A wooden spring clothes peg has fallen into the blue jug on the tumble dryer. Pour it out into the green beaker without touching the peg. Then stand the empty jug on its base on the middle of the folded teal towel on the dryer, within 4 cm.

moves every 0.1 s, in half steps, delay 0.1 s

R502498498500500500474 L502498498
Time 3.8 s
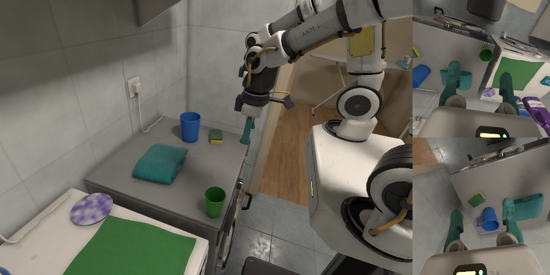C534 R548580453500600500464500407072e597489404 L533576370500600500464500407072e575486315

R484502503505498506500 L495498492
R459510512511492513500 L487498485
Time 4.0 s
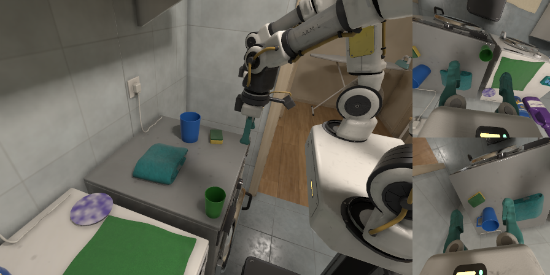C534 R548580453500600500464500407072e597489404 L533576370500600500464500407072e575486315

R434520520518486518500 L471498468
R416526528522482522500 L455498450
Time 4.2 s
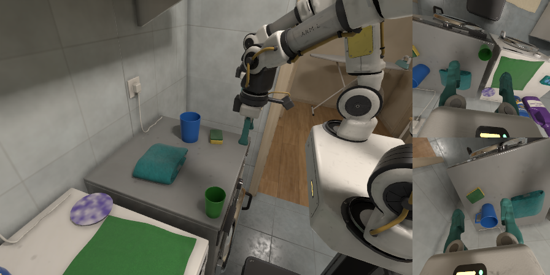C534 R543581455495600504467502405056e596490405 L531576368500600500464500407072e575486315

R404532531524478524500 L448498434
R402536529522476526500 L445498427
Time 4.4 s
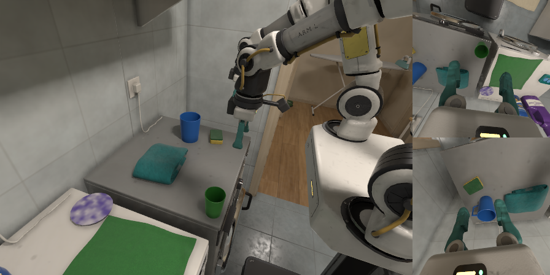C534 R534584458487599511473507404046e592492407 L526576363500600500464500407072e575486314

R406538527516472527500 L449496424
R412540526512470525500 L453496420
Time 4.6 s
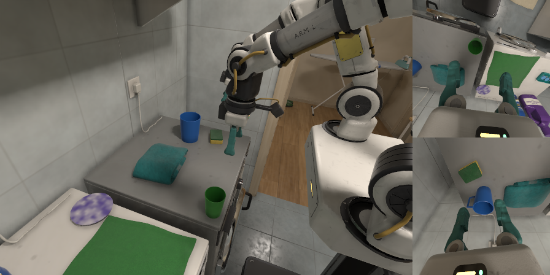C534 R524588461478596516481512403046e587495410 L520576356500600500464500407072e574486313

R420540523506468524500 L459496419
R428542521502466524500 L462498415
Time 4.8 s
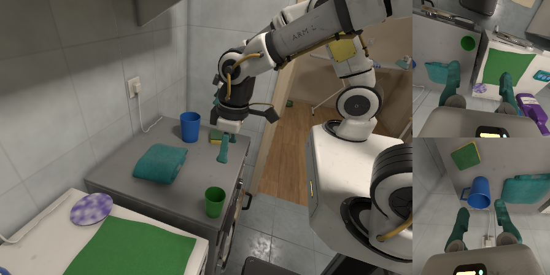C534 R516593464470594517490514401046e584498414 L516575348500600500464500407072e574486311

R437540516498464522500 L466498415
R445538513496464522500 L470496412
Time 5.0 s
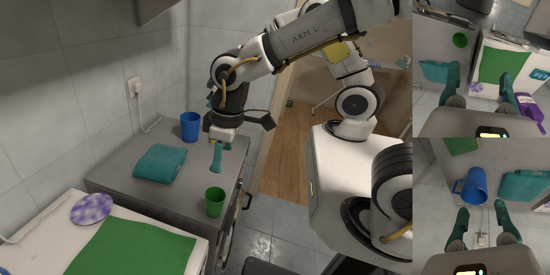C534 R508597466461591512501514401046e581503420 L512575340500600500464501407072e574486310

R453536510492466523500 L476496412
R463534507490468521500 L482496411
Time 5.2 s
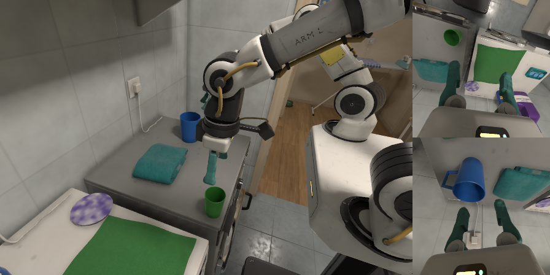C534 R503601468454589505513512402046e581509428 L508575331500600500464501407072e574486309

R470534505490468521500 L488498411
R476532502488468521500 L492498410
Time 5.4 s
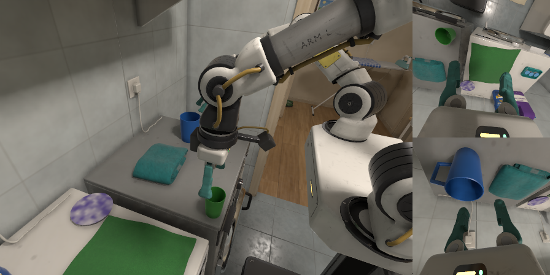C534 R499605468449586497523510403046e582516435 L507575322500600500464500407072e574486307

R484528501488472519500 L498498412
R490522501488476517500 L502496413
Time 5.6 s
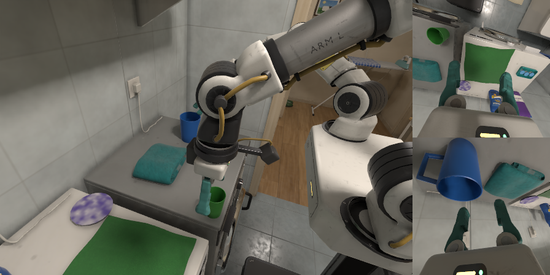C534 R497609469444582487533508406046e584523440 L506575314500600500464500407072e575485306

R496518498489480515500 L504498429
R498514498491482513500 L503498449
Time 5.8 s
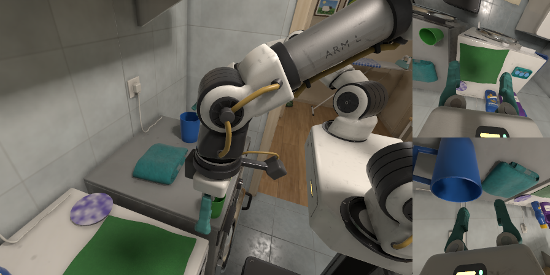C534 R496611469441578479539506408046e585529444 L506575305500600500464500407072e575485305

R500510498495488511500 L504498474
L503498488
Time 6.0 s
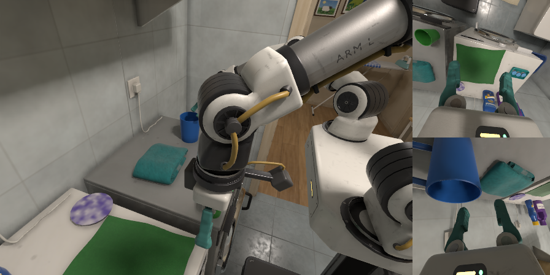C534 R495613469440575474545505411046e586534446 L506575301500600500464500407072e575485304

hold
hold
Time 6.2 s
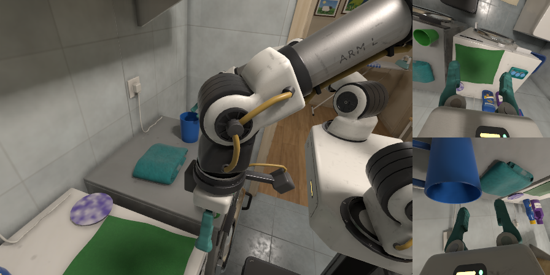C534 R495613469439574473546505411046e586536447 L506574301500600500464500407072e576485304

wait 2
R502496498 L502498498
R504496496
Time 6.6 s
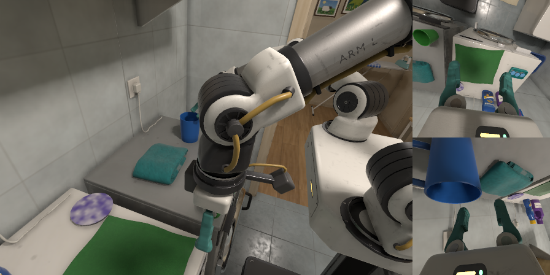C534 R495613469439574473545505411046e586536447 L506575300500600500464500407072e576485304

hold
hold
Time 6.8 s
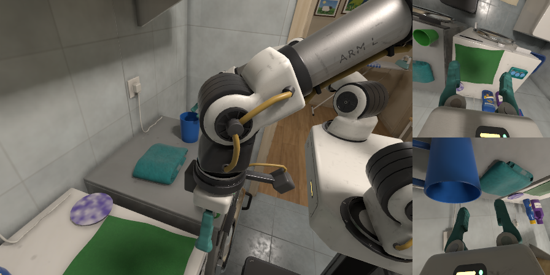C534 R496613468439574473545505411046e586535447 L506574300500600500464500407072e576485304

hold
R500520500
R500542500
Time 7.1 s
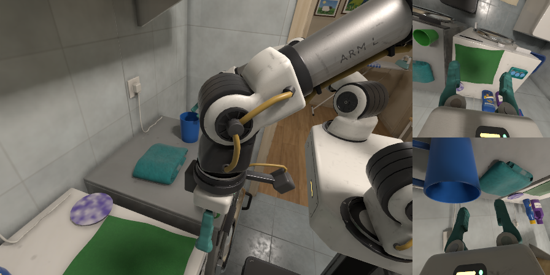C534 R496613468438574473545505411046e587535447 L506574300500600500464500407072e576485304

R500552500 L502500498
R500546500
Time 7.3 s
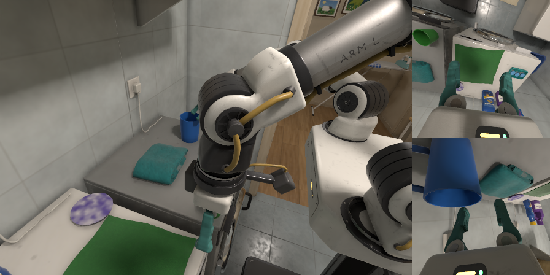C534 R496617469439574473545505411046e586539448 L506574300500600500464500407072e576485304

R502538498500500500500
R502530496
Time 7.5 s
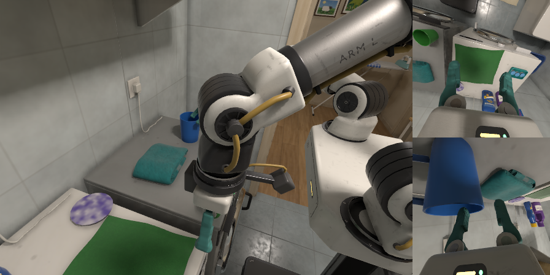C534 R495622469439574473545505411046e585542448 L506575300500600500464500407072e576485304

R502516498
hold
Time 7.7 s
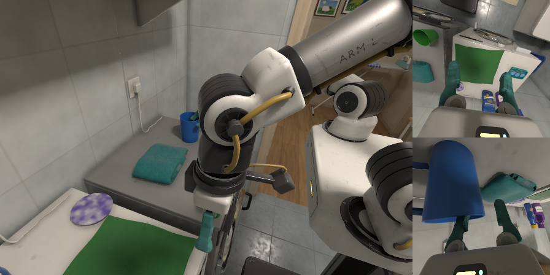C534 R495626469439574472546505411046e584545448 L506575300500600500464500407072e576485304

L502498498
R502496498500500500460
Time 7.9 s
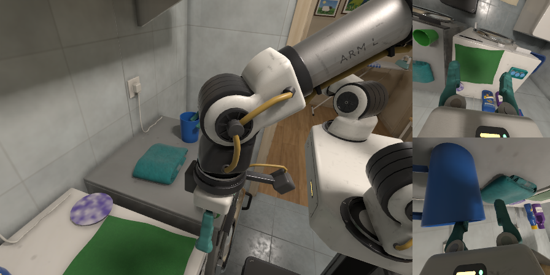C534 R495626469439574473546505411046e584546448 L506574300500600500464500407072e576485304

R502498498500500500460
R502498498500500500460
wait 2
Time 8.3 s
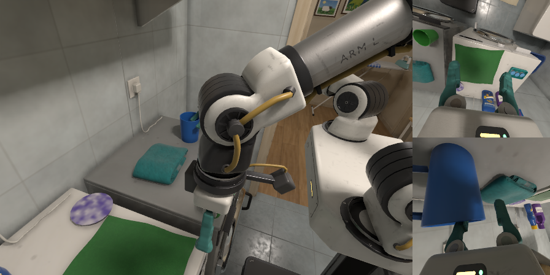C534 R495627469439574473546505411046e584546448 L506574300500600500464500407072e576485304

R502498498500500500468
hold
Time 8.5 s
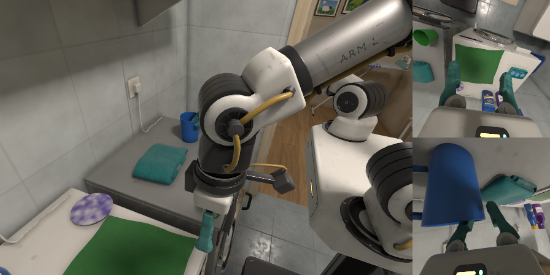C534 R495626469439574473546505411006e584546448 L506574300500600500464500407072e576485304

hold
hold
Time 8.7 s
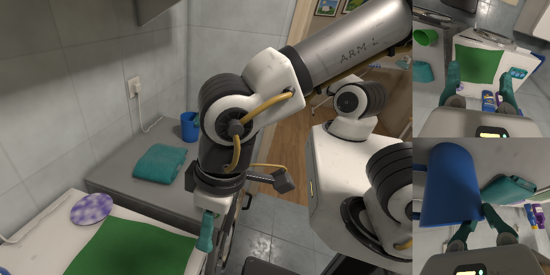C534 R495627469439574472546505411002e584546448 L506574300500600500464500407072e576485304

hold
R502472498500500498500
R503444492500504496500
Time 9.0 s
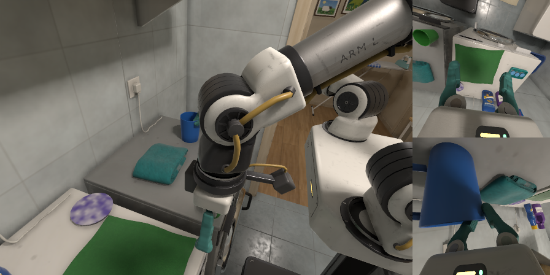C534 R495626469439574472546504411002e584546448 L506574300500600500464500407072e576485304

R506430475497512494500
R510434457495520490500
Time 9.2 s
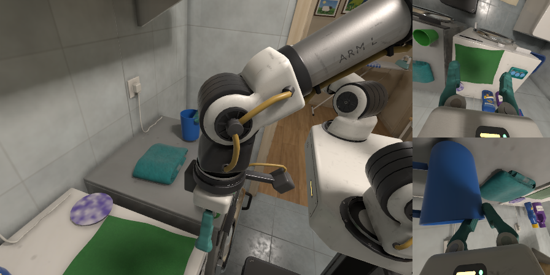C534 R495620468440575474544504410004e584541448 L506574301500600500464500407072e576485304

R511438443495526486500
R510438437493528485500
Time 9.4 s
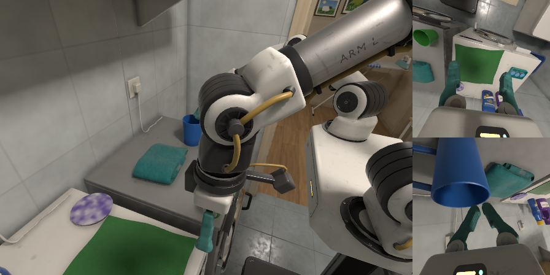C534 R496614463440577477536500407003e586533446 L506574300500600500464500407072e576485304

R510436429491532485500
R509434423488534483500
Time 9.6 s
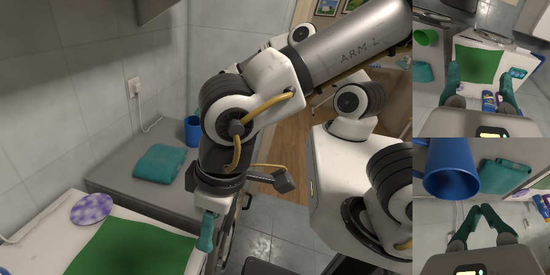C534 R497608457442579481526496404000e586523442 L506574300500600500464500407072e576485304

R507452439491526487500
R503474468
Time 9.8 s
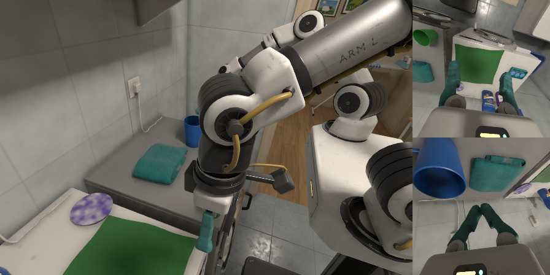C534 R498601449444582485514492401000e586514436 L506574300500600500464500407072e576485304

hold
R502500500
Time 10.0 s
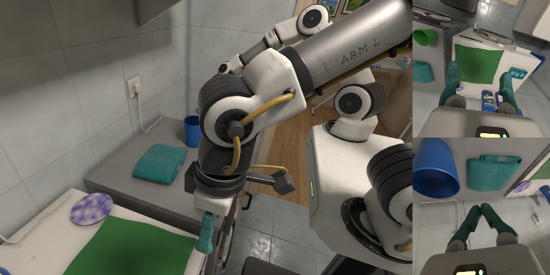C534 R498600447445582486511491401000e585510432 L506575300500600500464500407072e576485304

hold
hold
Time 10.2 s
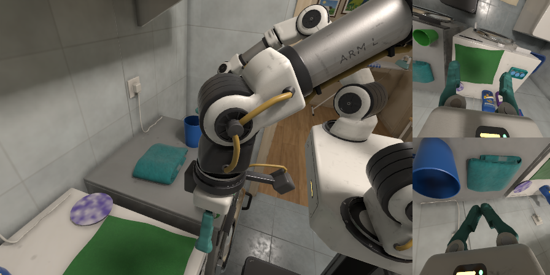C534 R498600447445582485512490401000e585510432 L506574300500600500464500407072e576485304

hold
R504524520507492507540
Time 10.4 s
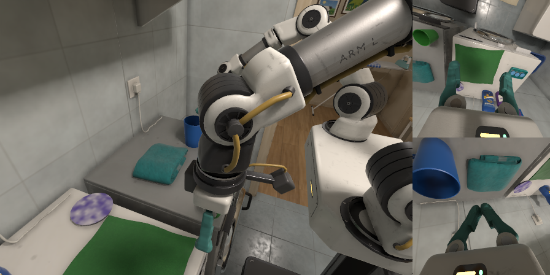C534 R498600447445582485512490401000e585510432 L506574300500600500464500407072e576485304

R504552544515484513540
R505574554518480516540
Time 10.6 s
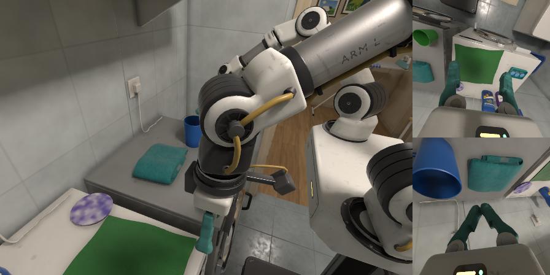C534 R498603450444581486515493401000e585511433 L506575300500600500464500407072e576485304

R504578548518480516540
R503572528513488513540
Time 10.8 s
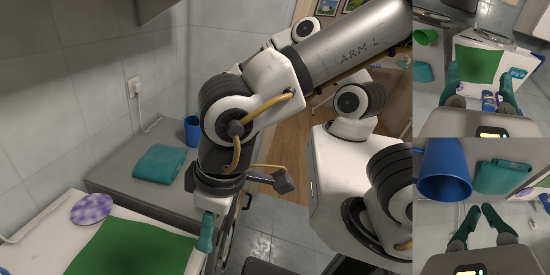C534 R498611455441579486523500403012e587518439 L506574300500600500464500407072e576485304

R503558510507496505522
R502544500502500502500
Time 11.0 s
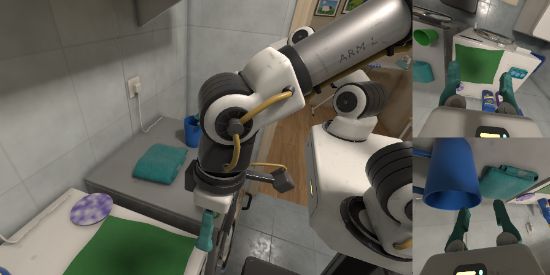C534 R499618458438578487526505404046e588526444 L506574301500600500464500407072e576485304

R502536498
R502530498
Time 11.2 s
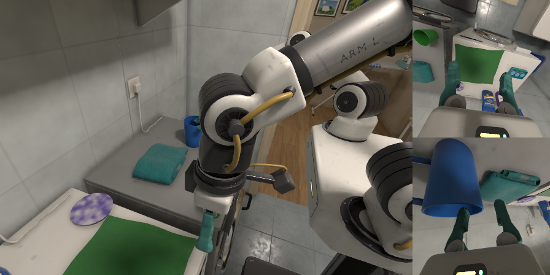C534 R499622458438578487526505404046e587530446 L506574300500600500464500407072e576485304

R502524500500500500460
R502514500500500500460
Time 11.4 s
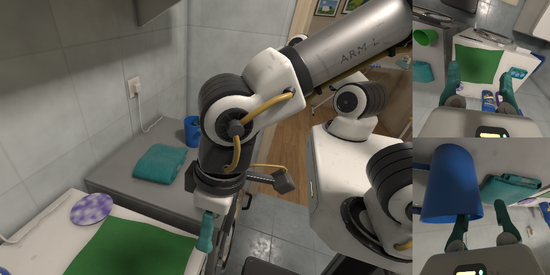C534 R499626458438578487526505404046e587533447 L506574300500600500464500407072e576485304

R502506498500500500460
hold
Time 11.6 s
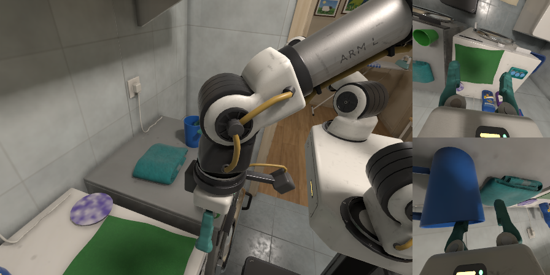C534 R499627458438578487526505404044e587534447 L506574300500600500464500407072e576485304

R502498498500500500464
hold
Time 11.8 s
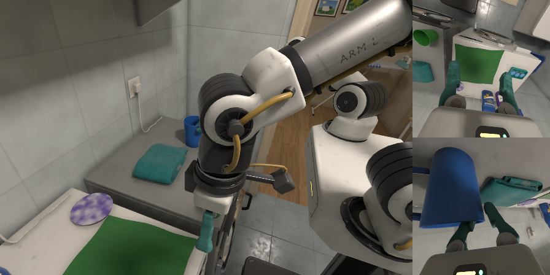C534 R499627458438578487526505404003e587534447 L506574300500600500464500407072e576485304

hold
hold
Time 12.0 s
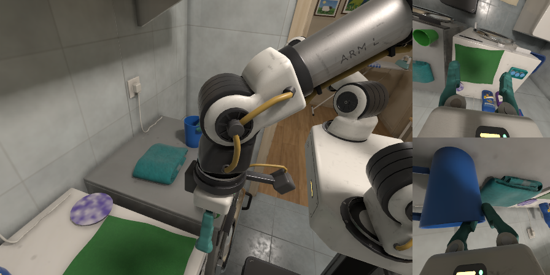C534 R499627458438578487526505404002e587534447 L506574300500600500464500407072e576485304

hold
hold
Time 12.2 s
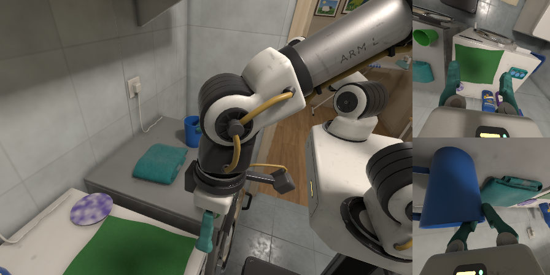C534 R499627458438578487526505404002e587534447 L506574300500600500464500407072e576485304

hold
R504470498
R505442493500502500500
R516428480498508498500
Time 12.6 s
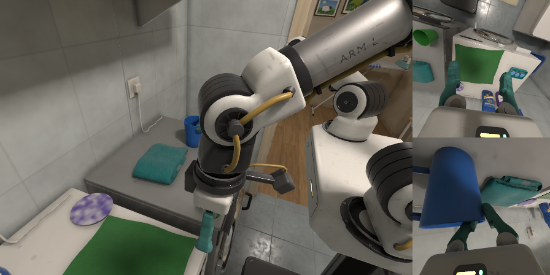C534 R499626458438578487526505404002e587533447 L506574300500600500464500407072e576485304

R529430465497512494500
R536426455495516492500
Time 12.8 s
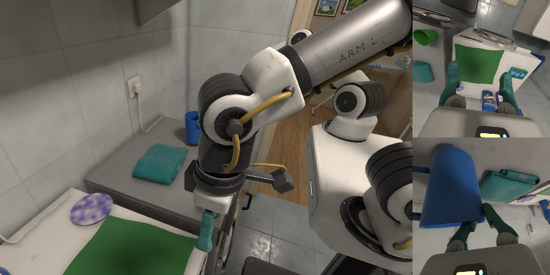C534 R500619456438578488524504403002e589526445 L506574300500600500464500407072e576485304

R537422446493518491500
R536420434491520489500
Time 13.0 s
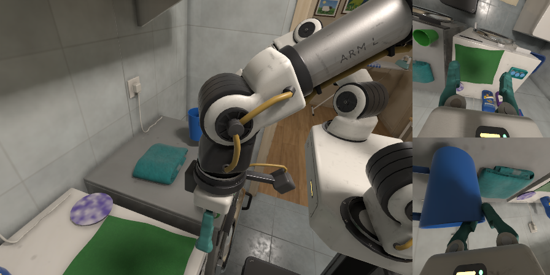C534 R503612452440579491518502402002e591518441 L506574300500600500464500407072e576485304

R533420425489522487500
R530420413487526485500
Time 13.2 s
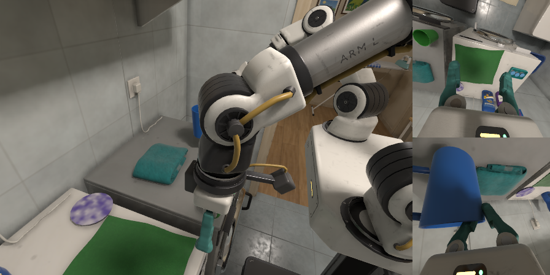C534 R507604446442581493511499401002e592508434 L506574300500600500464500407072e576485304

R526424407485528485500
R521434400483528486500
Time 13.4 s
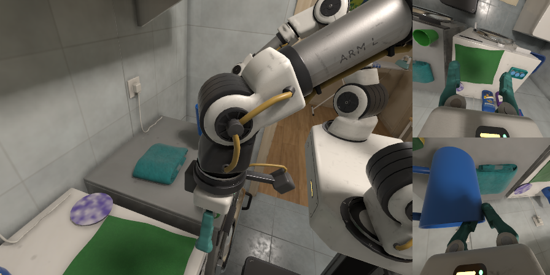C534 R510596438445583494502494400002e593499424 L506574300500600500464500407072e576485304

R515442396481530486500
R506450393479532486500
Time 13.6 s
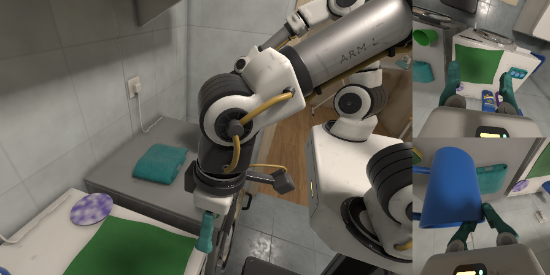C534 R512589429449586495492489401002e595493412 L506574300500600500464500407072e576485304

R500458394479532486500
R495470396477532486500
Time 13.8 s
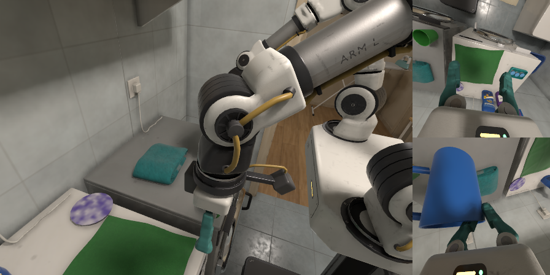C534 R512584418452587494480482404002e596489403 L506574300500600500464500407072e575485304

R491478400477532488500
R485486405475532490500
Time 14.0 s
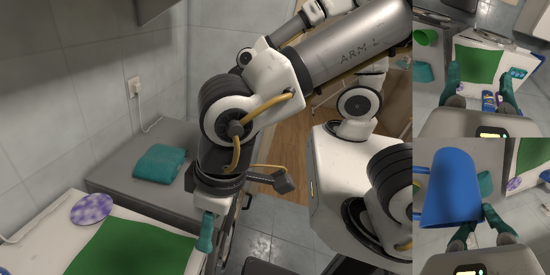C534 R512581408456589492468476408002e597488398 L506574300500600500464500407072e575485304

R484492409475534492500
R480500415475534494500
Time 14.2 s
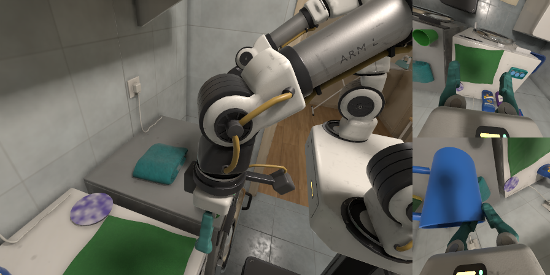C534 R510579398458590490457470415002e596488396 L506575300500600500464500407072e575485304

R481504419475532494500
R479508428476532496500
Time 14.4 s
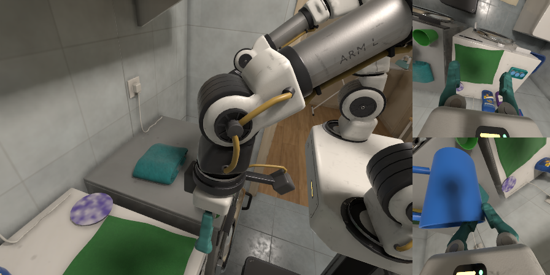C534 R508580389459590487446464424002e594488394 L506575300500600500464500407072e575485304

R480512434474534498500
R478518440474534500500
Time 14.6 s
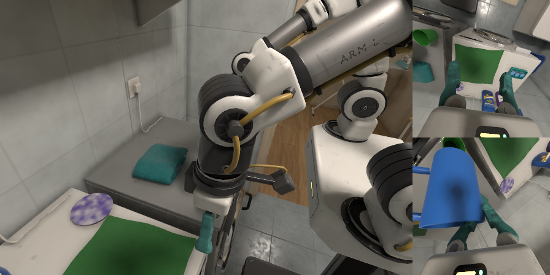C534 R505580382459590484438459433002e592489393 L506575300500600500464500407072e575485304

R479520444474534502500
R481524449476534502500
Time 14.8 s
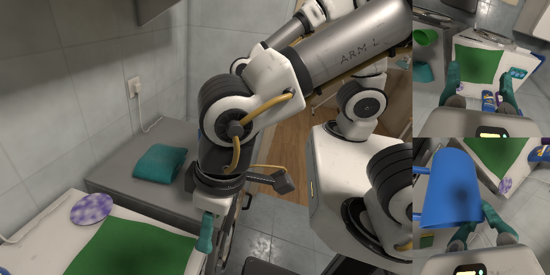C534 R503582376457588481430454445002e589490392 L506574300500600500464500407072e576485304

R484526455476534504500
R484528459474532506500
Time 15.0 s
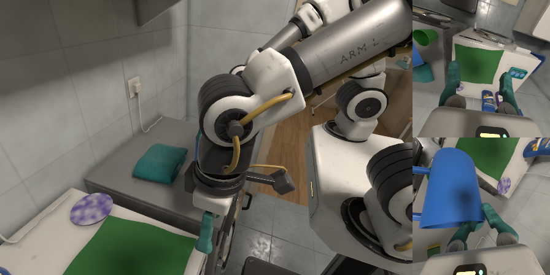C534 R501585370454586479425449458002e586492391 L506575300500600500464500407072e576485304

R487530465474532506500
R491534471475534508500
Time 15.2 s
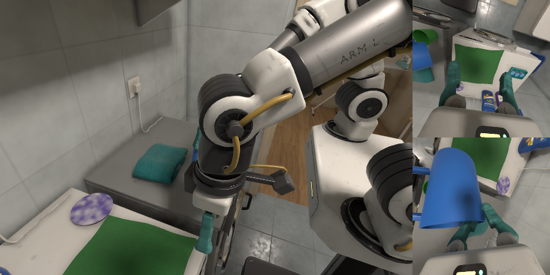C534 R499588366449583478422445472002e583493391 L506575300500600500464500407072e576485304

R494538474477534510500
R496542482477532512500
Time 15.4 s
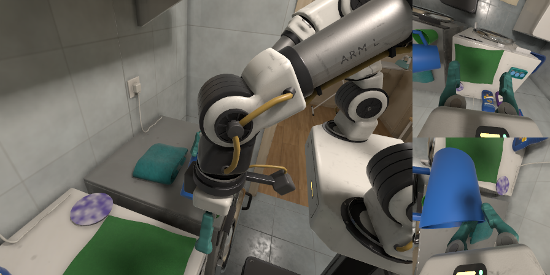C534 R497592362445580477420441486002e580495391 L506575300500600500464500407072e576485304

R499542486477532512500
R503540492477530514500
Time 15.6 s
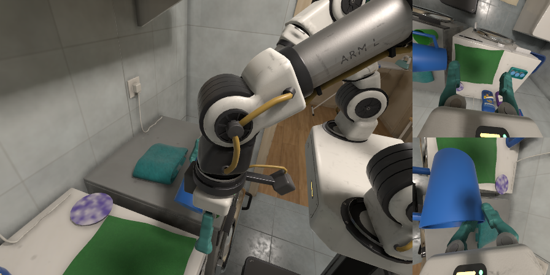C534 R496596360439576478422437499002e576498394 L506575300500600500464500407072e576485304

R507540493479526514500
R510540497481522514500
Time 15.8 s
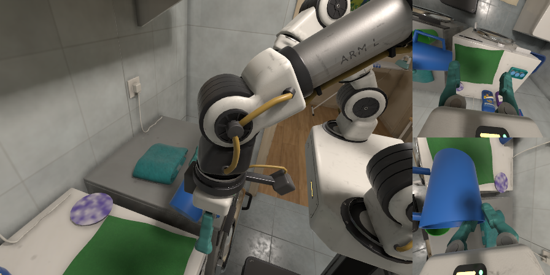C534 R496600359433572479426435513002e571502398 L506575300500600500464500407072e576485304

R510536499483520514500
R510522501491512509500
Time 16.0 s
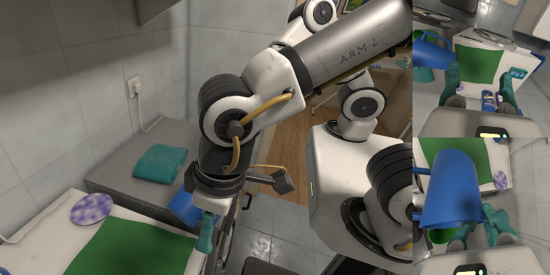C534 R497604358429567480430432523002e567507402 L506575300500600500464500407072e576485304

R506508501496506504500
hold
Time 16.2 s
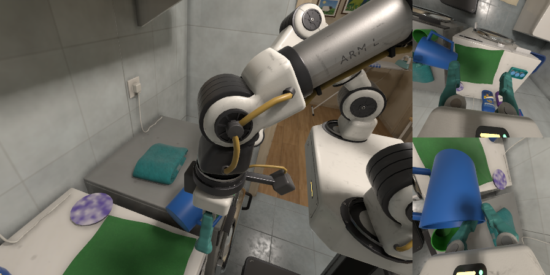C534 R497607358425563481434431529002e564511404 L506575300500600500464500407072e576485304

hold
hold
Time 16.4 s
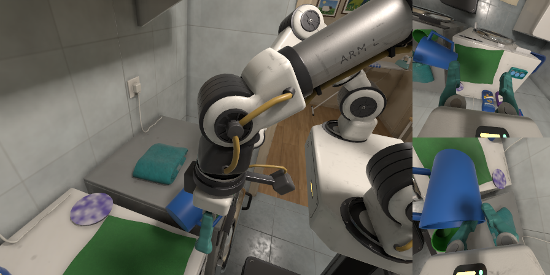C534 R498608358425563481435431530002e564511405 L506575300500600500464500407072e576485304

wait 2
R504498504
hold
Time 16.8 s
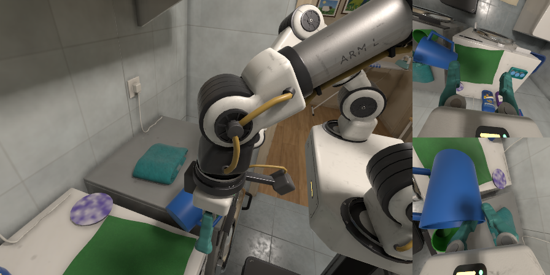C534 R498608358425563481434431530002e564511405 L506575300500600500464500407072e576485304

hold
hold
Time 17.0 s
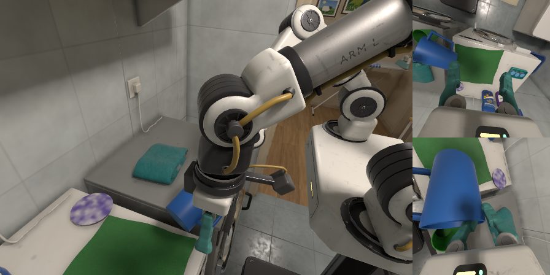C534 R498608359425563481434431530002e564511405 L506575300500600500464500407072e576485304

R509498509487498509500
R516496517476498520500
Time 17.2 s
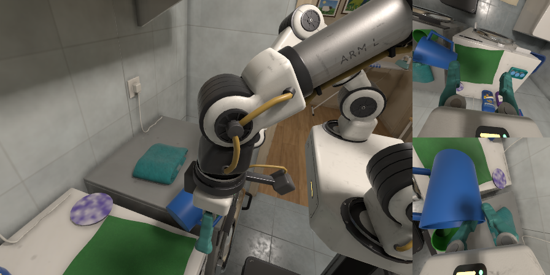C534 R498608359424563481435431530002e564511405 L506575300500600500464500407072e576485304

R522496520468496527500
R522496520470496527500
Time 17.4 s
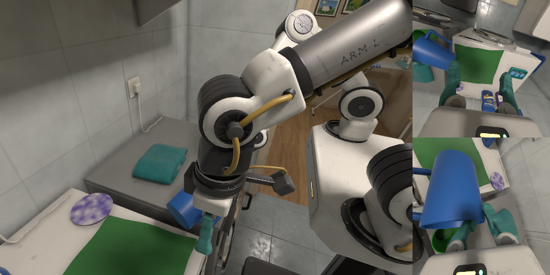C534 R499607361420555475440429536002e564514411 L506575300500600500464500407072e576485304

R520496518472496523500
R517498514476498520500e507548552
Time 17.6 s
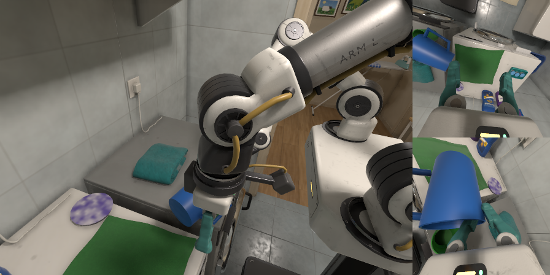C534 R501607363416545469445428543002e565520419 L506574300500600500464500407072e576485304

R515498513480500518500
R513498511483500516500
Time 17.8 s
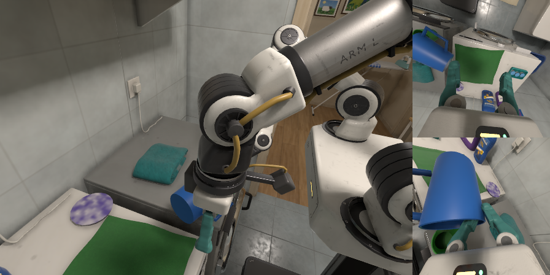C534 R503607364414537465450428548002e566524425 L506575300500600500464500407072e576485304

R511496511485500513500
R511498511485500511500
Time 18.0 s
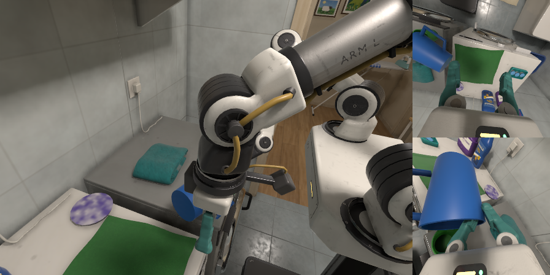C534 R504607365412531464453428552002e566528428 L506574300500600500464500407072e576486304

R511500511487500511500
R511498509487500513500
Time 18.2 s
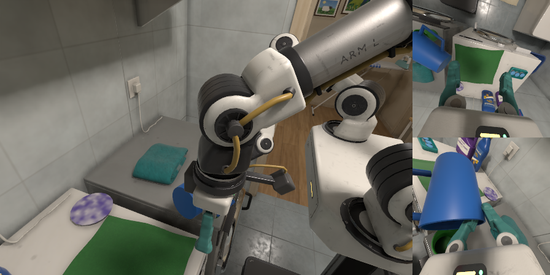C534 R505607366411526462456429556002e567531431 L506574300500600500464500407072e576486304

R511498509487500513500
R511500509487500511500
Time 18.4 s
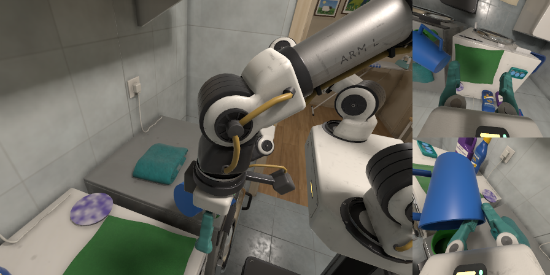C534 R506607367410520461459430559002e567534433 L506574300500600500464500407072e576486304

R511500511487500511500
R511500511485500513500
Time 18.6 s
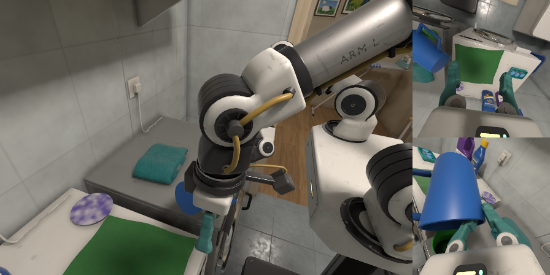C534 R507607368409515461462431561002e568537435 L506574300500600500464500407072e576486304

R513500511483500514500
R513502511483500514500
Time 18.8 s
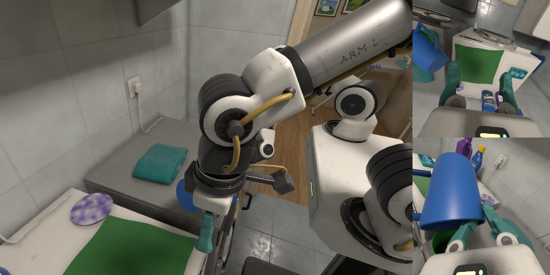C534 R508608369409509460465433565002e569540436 L506574300500600500464500407072e576486304

R509500507489500509500
R504500504
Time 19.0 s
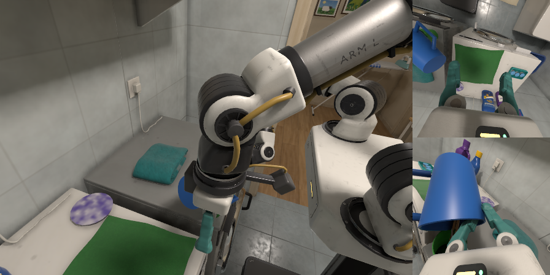C534 R509608370409503460468435569002e570544438 L506574300500600500464500407072e576486304

hold
hold
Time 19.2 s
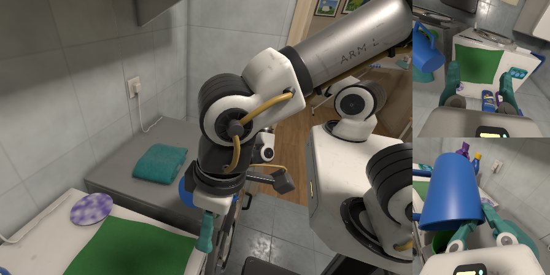C534 R509608371409502459468435569002e570545438 L506574300500600500464500407072e576486304

hold
hold
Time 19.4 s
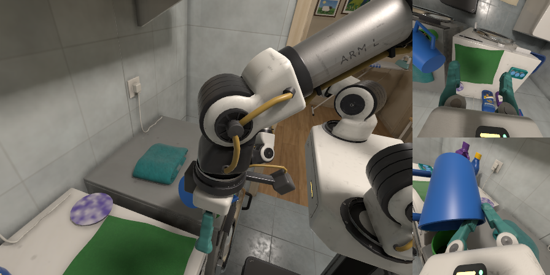C534 R509608371409502460468435569002e570545438 L506574300500600500464500407072e576486304

hold
R494490497508498495500
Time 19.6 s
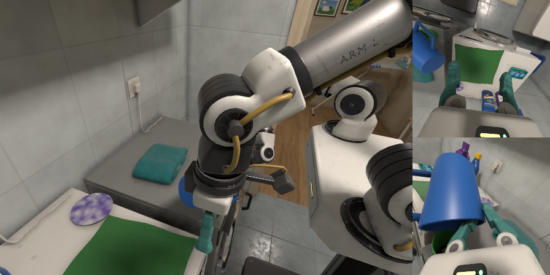C534 R509608371409502459468435569002e570545438 L506574300500600500464500407072e576486304

R485484493515494489500
R481480490520492482500
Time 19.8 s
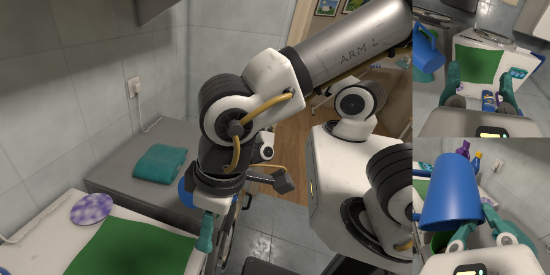C534 R508607370409505459466434567002e570544438 L506574300500600500464500407072e576486304

R479478490522492482500
R477478492524490482500
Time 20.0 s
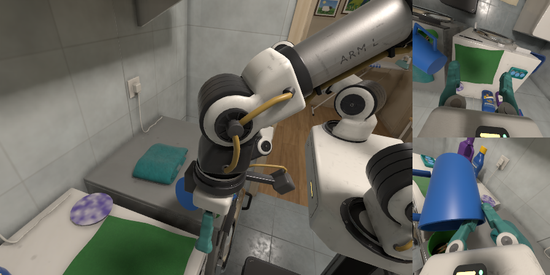C534 R506605369411514457460431561002e570537436 L506575300500600500464500407072e576486304

R475478492526490480500
R473478494528488479500
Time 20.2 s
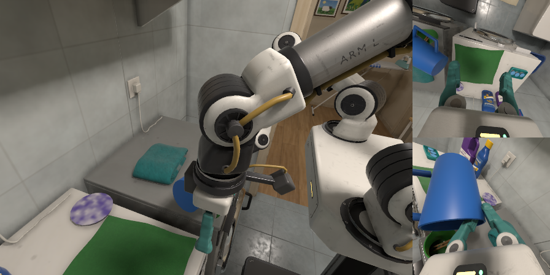C534 R503603369414523455453429553002e570530434 L506575300500600500464500407072e576486304

R473478494530488479500
R472480497532488479500
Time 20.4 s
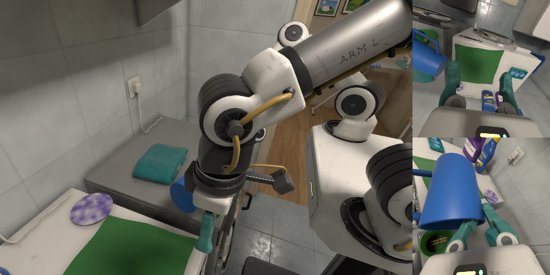C534 R500601368418534455446428544002e571522430 L506575300500600500464500407072e576486304

R470482499532488479500
R470482501532488481500
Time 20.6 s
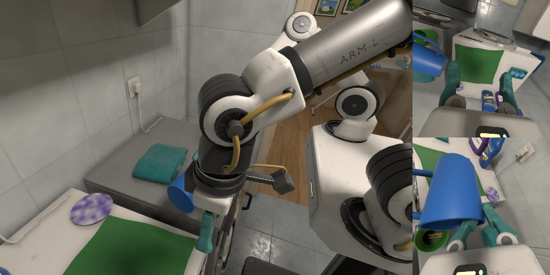C534 R497600368422545456439428533002e572516425 L506575300500600500464500407072e576486304

R472484503532488481500
R472484505535486483500
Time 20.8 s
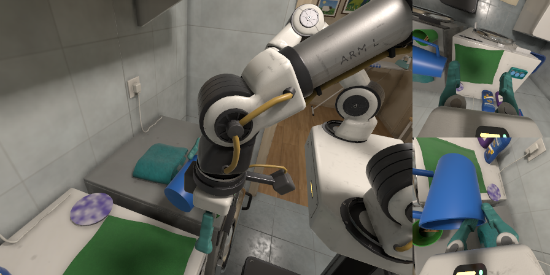C534 R493598368428555458433429522002e572511420 L506575300500600500464500407072e576486304

R471486509535486483500
R471488511535486485500
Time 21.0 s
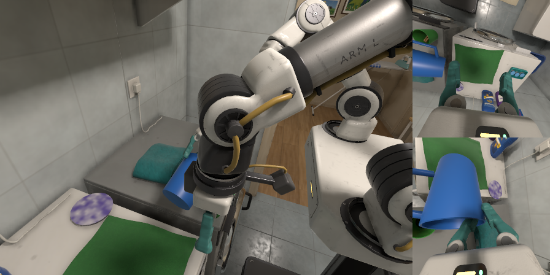C534 R490597368434564462428431510002e572508415 L506575300500600500464500407072e576486304

R471490515535488485500
R472492519535488485500
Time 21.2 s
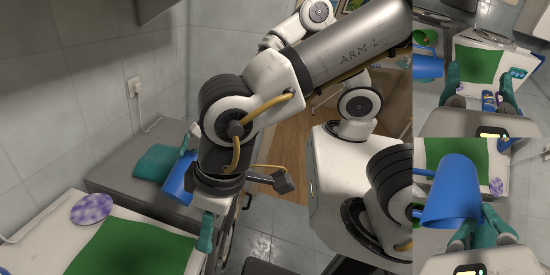C534 R487597369439572467424435498002e572506411 L506575300500600500464500407072e576486304

R472494521535486487500
R472496525535486489500
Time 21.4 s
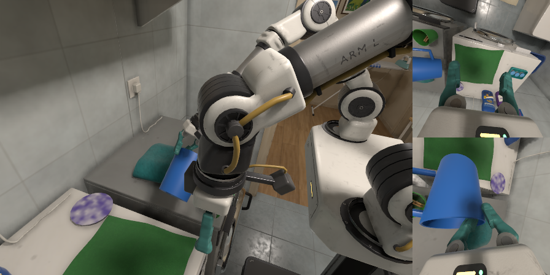C534 R484596371445579474421440487002e571505406 L506575300500600500464500407072e576486304

R472498529535486489500
R473498535537486491500
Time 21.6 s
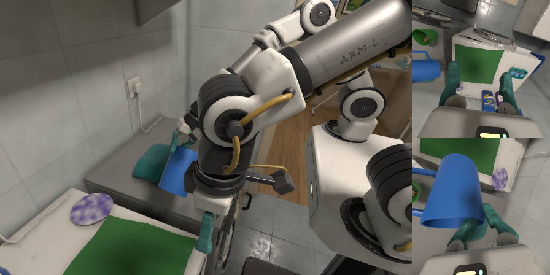C534 R481596374449584481419446476002e569506403 L506575300500600500464500407072e576486304

R471500537537486491500
R470502541537486493500
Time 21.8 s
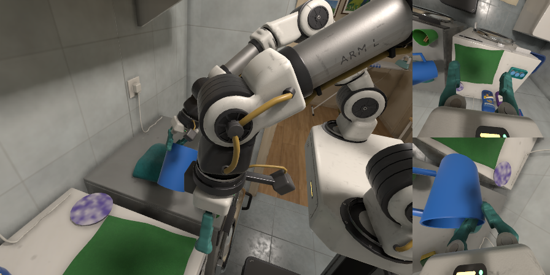C534 R478596377453588490419453465002e567507400 L506575300500600500464500407072e576486304

R470504547537486493500
R471506553538486495500e473530490
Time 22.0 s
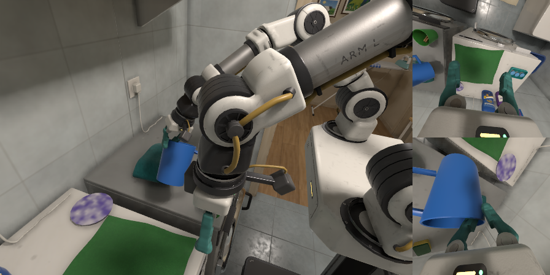C534 R474596382456590499420461455002e564509398 L506575300500600500464500407072e576486304

R469506557538486495500
R467508561538488497500
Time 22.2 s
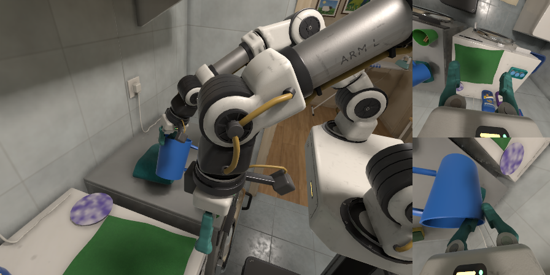C534 R471597387459591509421469447002e562512397 L506574300500600500464500407072e576485304

R466510565538488497500
R464514572538486499500
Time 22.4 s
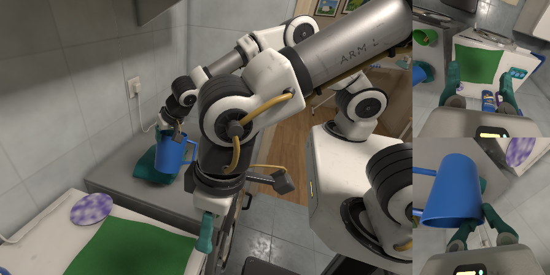C534 R468598393460590519423478440002e559515396 L506575300500600500464500407072e576485304

R463516578538484499500
R461522584536484501500
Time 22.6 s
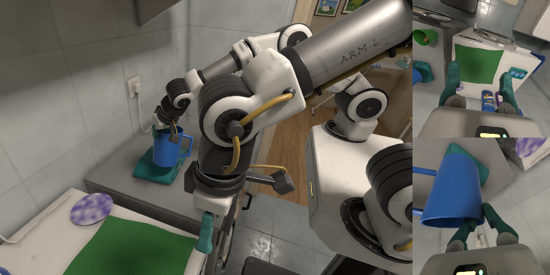C534 R464599400460587528426487434002e556520395 L506575300500600500464500407072e576485304

R462526586534484501500
R470534571526486502500
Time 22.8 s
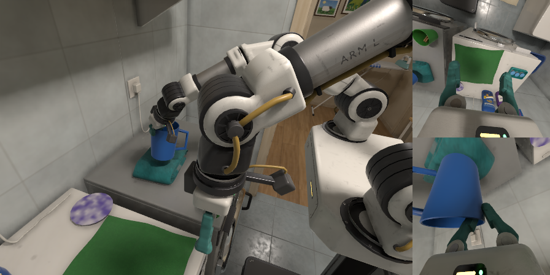C534 R459602409458583536430496429002e554525395 L506575300500600500464500407072e576485304

R480540550518488502500
R492542527
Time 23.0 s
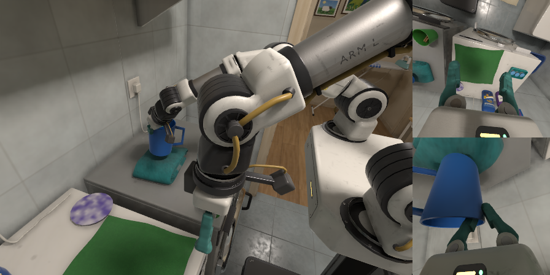C534 R456605415456580541433502426002e551530395 L506575300500600500464500407072e576485304

R499538510
R504532502
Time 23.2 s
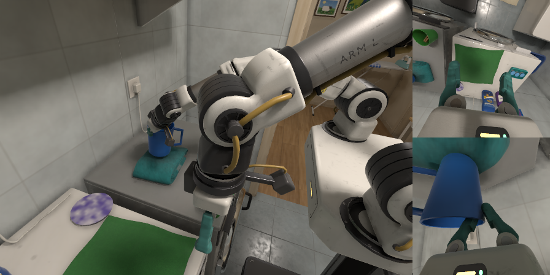C534 R455609417455579542435504424002e550534395 L506575300500600500464500407072e576485304

R504524502
R504514502
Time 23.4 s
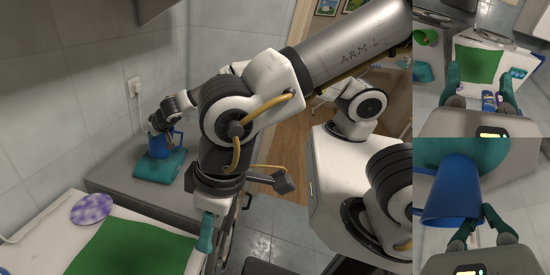C534 R455612417455578542435503424002e550536395 L506575300500600500464500407072e576485304

hold
hold
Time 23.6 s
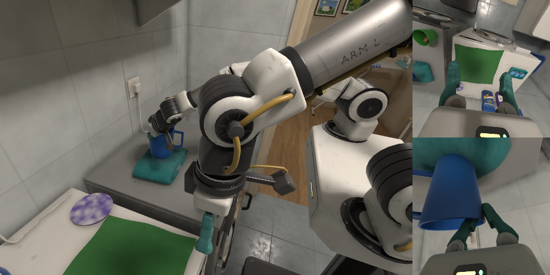C534 R455613417455578543435503424002e549537395 L506575300500600500464500407072e576485304

R500508504496500496500
R499508508491500493500
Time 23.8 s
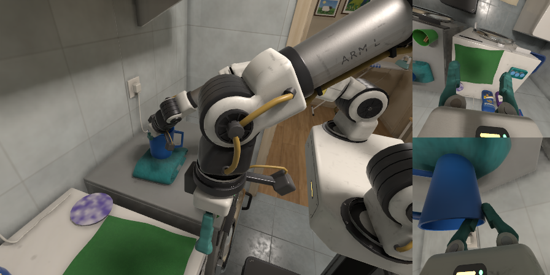C534 R455613417455578542435503424002e549537395 L506575300500600500464500407072e576485304

R497508512487500491500
R497506514487500491536
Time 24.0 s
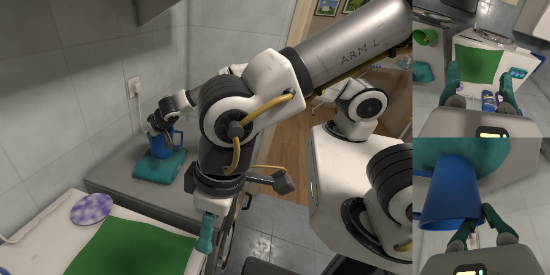C534 R454613418457581540435503424002e549539396 L506575300500600500464500407072e576485304

hold
R502504504
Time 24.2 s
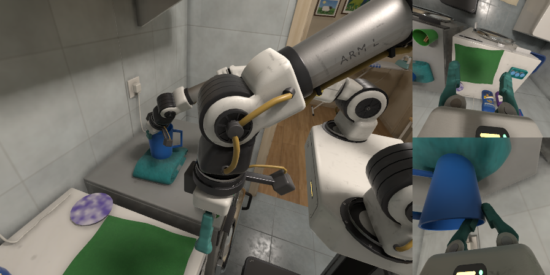C534 R454613419460584536435502424002e549542399 L506575300500600500464500407072e576485304

hold
hold
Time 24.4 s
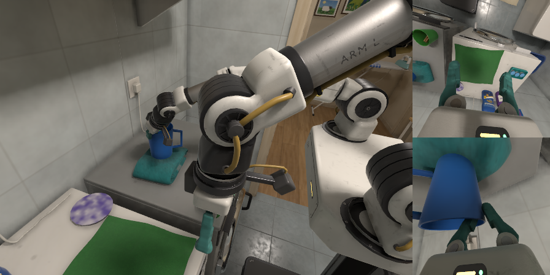C534 R454614419460584536435502424012e549543399 L506575300500600500464500407072e576485304

hold
R504496502
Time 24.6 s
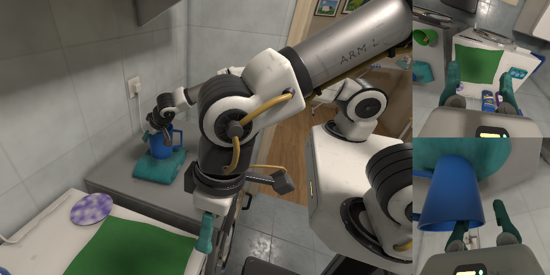C534 R454614419460584536435502424042e549543399 L506575300500600500464500407072e576485304

R504480500
R504464500
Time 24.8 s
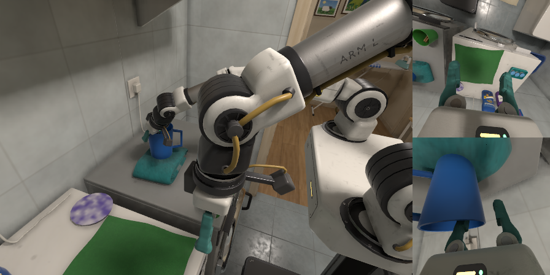C534 R454614420460584536435502424042e549543399 L506575300500600500464500407072e576485304

R502450500
R504442500
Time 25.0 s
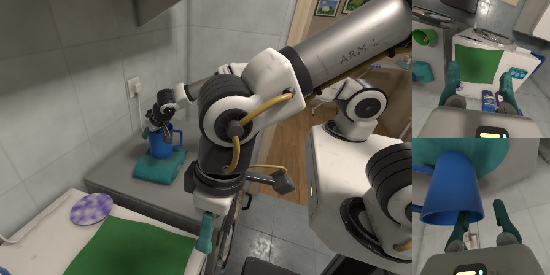C534 R454610419460584536435501424042e549541399 L506575300500600500464500407072e576485304

R509430493
R516424482
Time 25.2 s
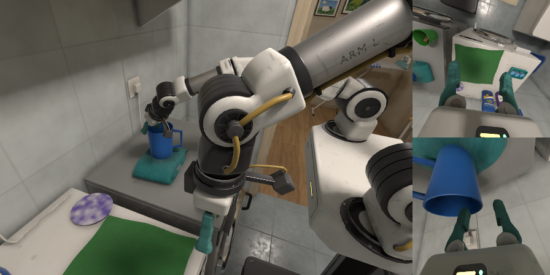C534 R454604419460584536435501424042e550537399 L506575300500600500464500407072e576485304

R527430467
R536446455e523438492
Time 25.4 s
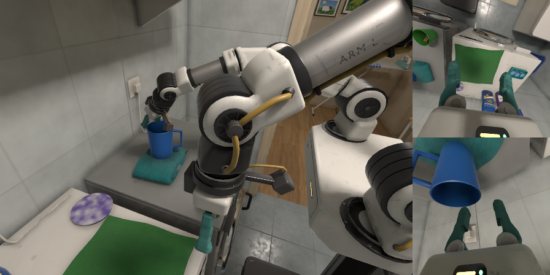C534 R455596417459584536435501424042e552531399 L506575300500600500464500407072e576485304

R540464452
R536478457
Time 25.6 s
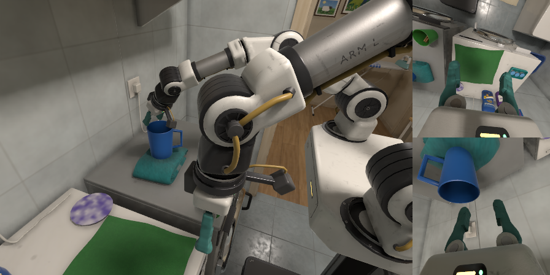C534 R459591412459584536435501424042e554524398 L506574300500600500464500407072e576485304

R524490474
R511496489
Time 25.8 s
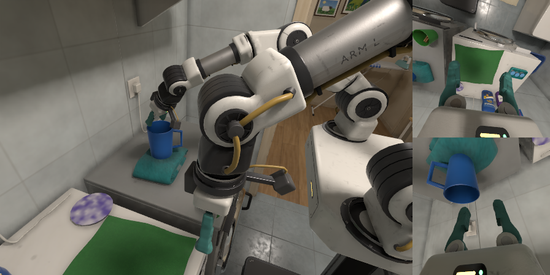C534 R462589408459584536435501424042e557519397 L506575300500600500464500407072e576485304

hold
hold
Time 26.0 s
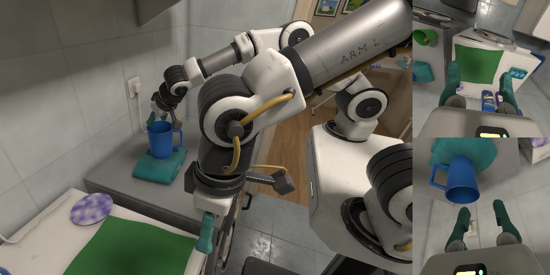C534 R463589408460584536435501424042e557518396 L506575300500600500464500407072e576485304

hold
hold
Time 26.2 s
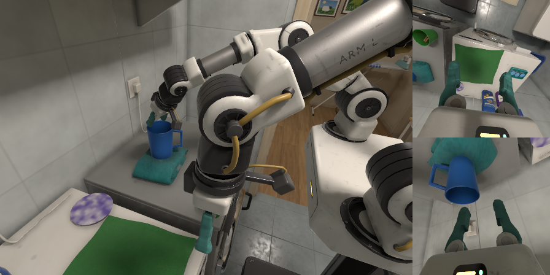C534 R463590408460584536435501424042e557518396 L506575300500600500464500407072e576485304

hold
hold
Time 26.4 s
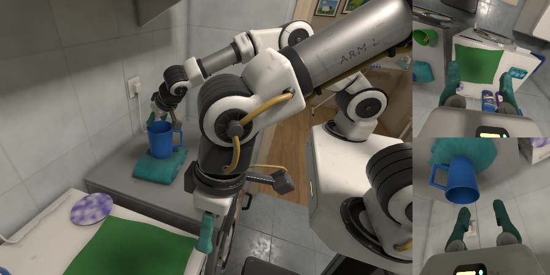C534 R463590407460584536435501424042e557518396 L506575300500600500464500407072e576485304

R502498500
hold
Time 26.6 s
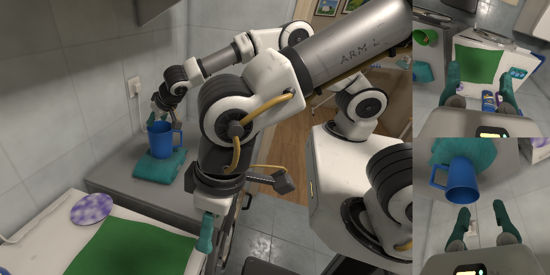C534 R463590407460584536435501424042e557518396 L506575300500600500464500407072e576485304

hold
R504498500
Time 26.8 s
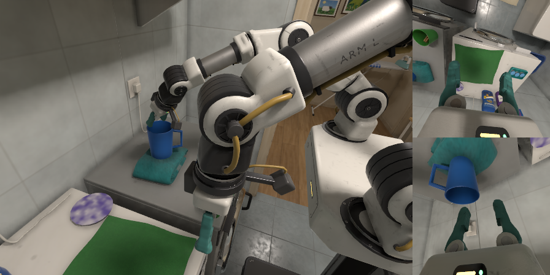C534 R463590407460584536435501424042e557518396 L506575300500600500464500407072e576485304

hold
hold
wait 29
done
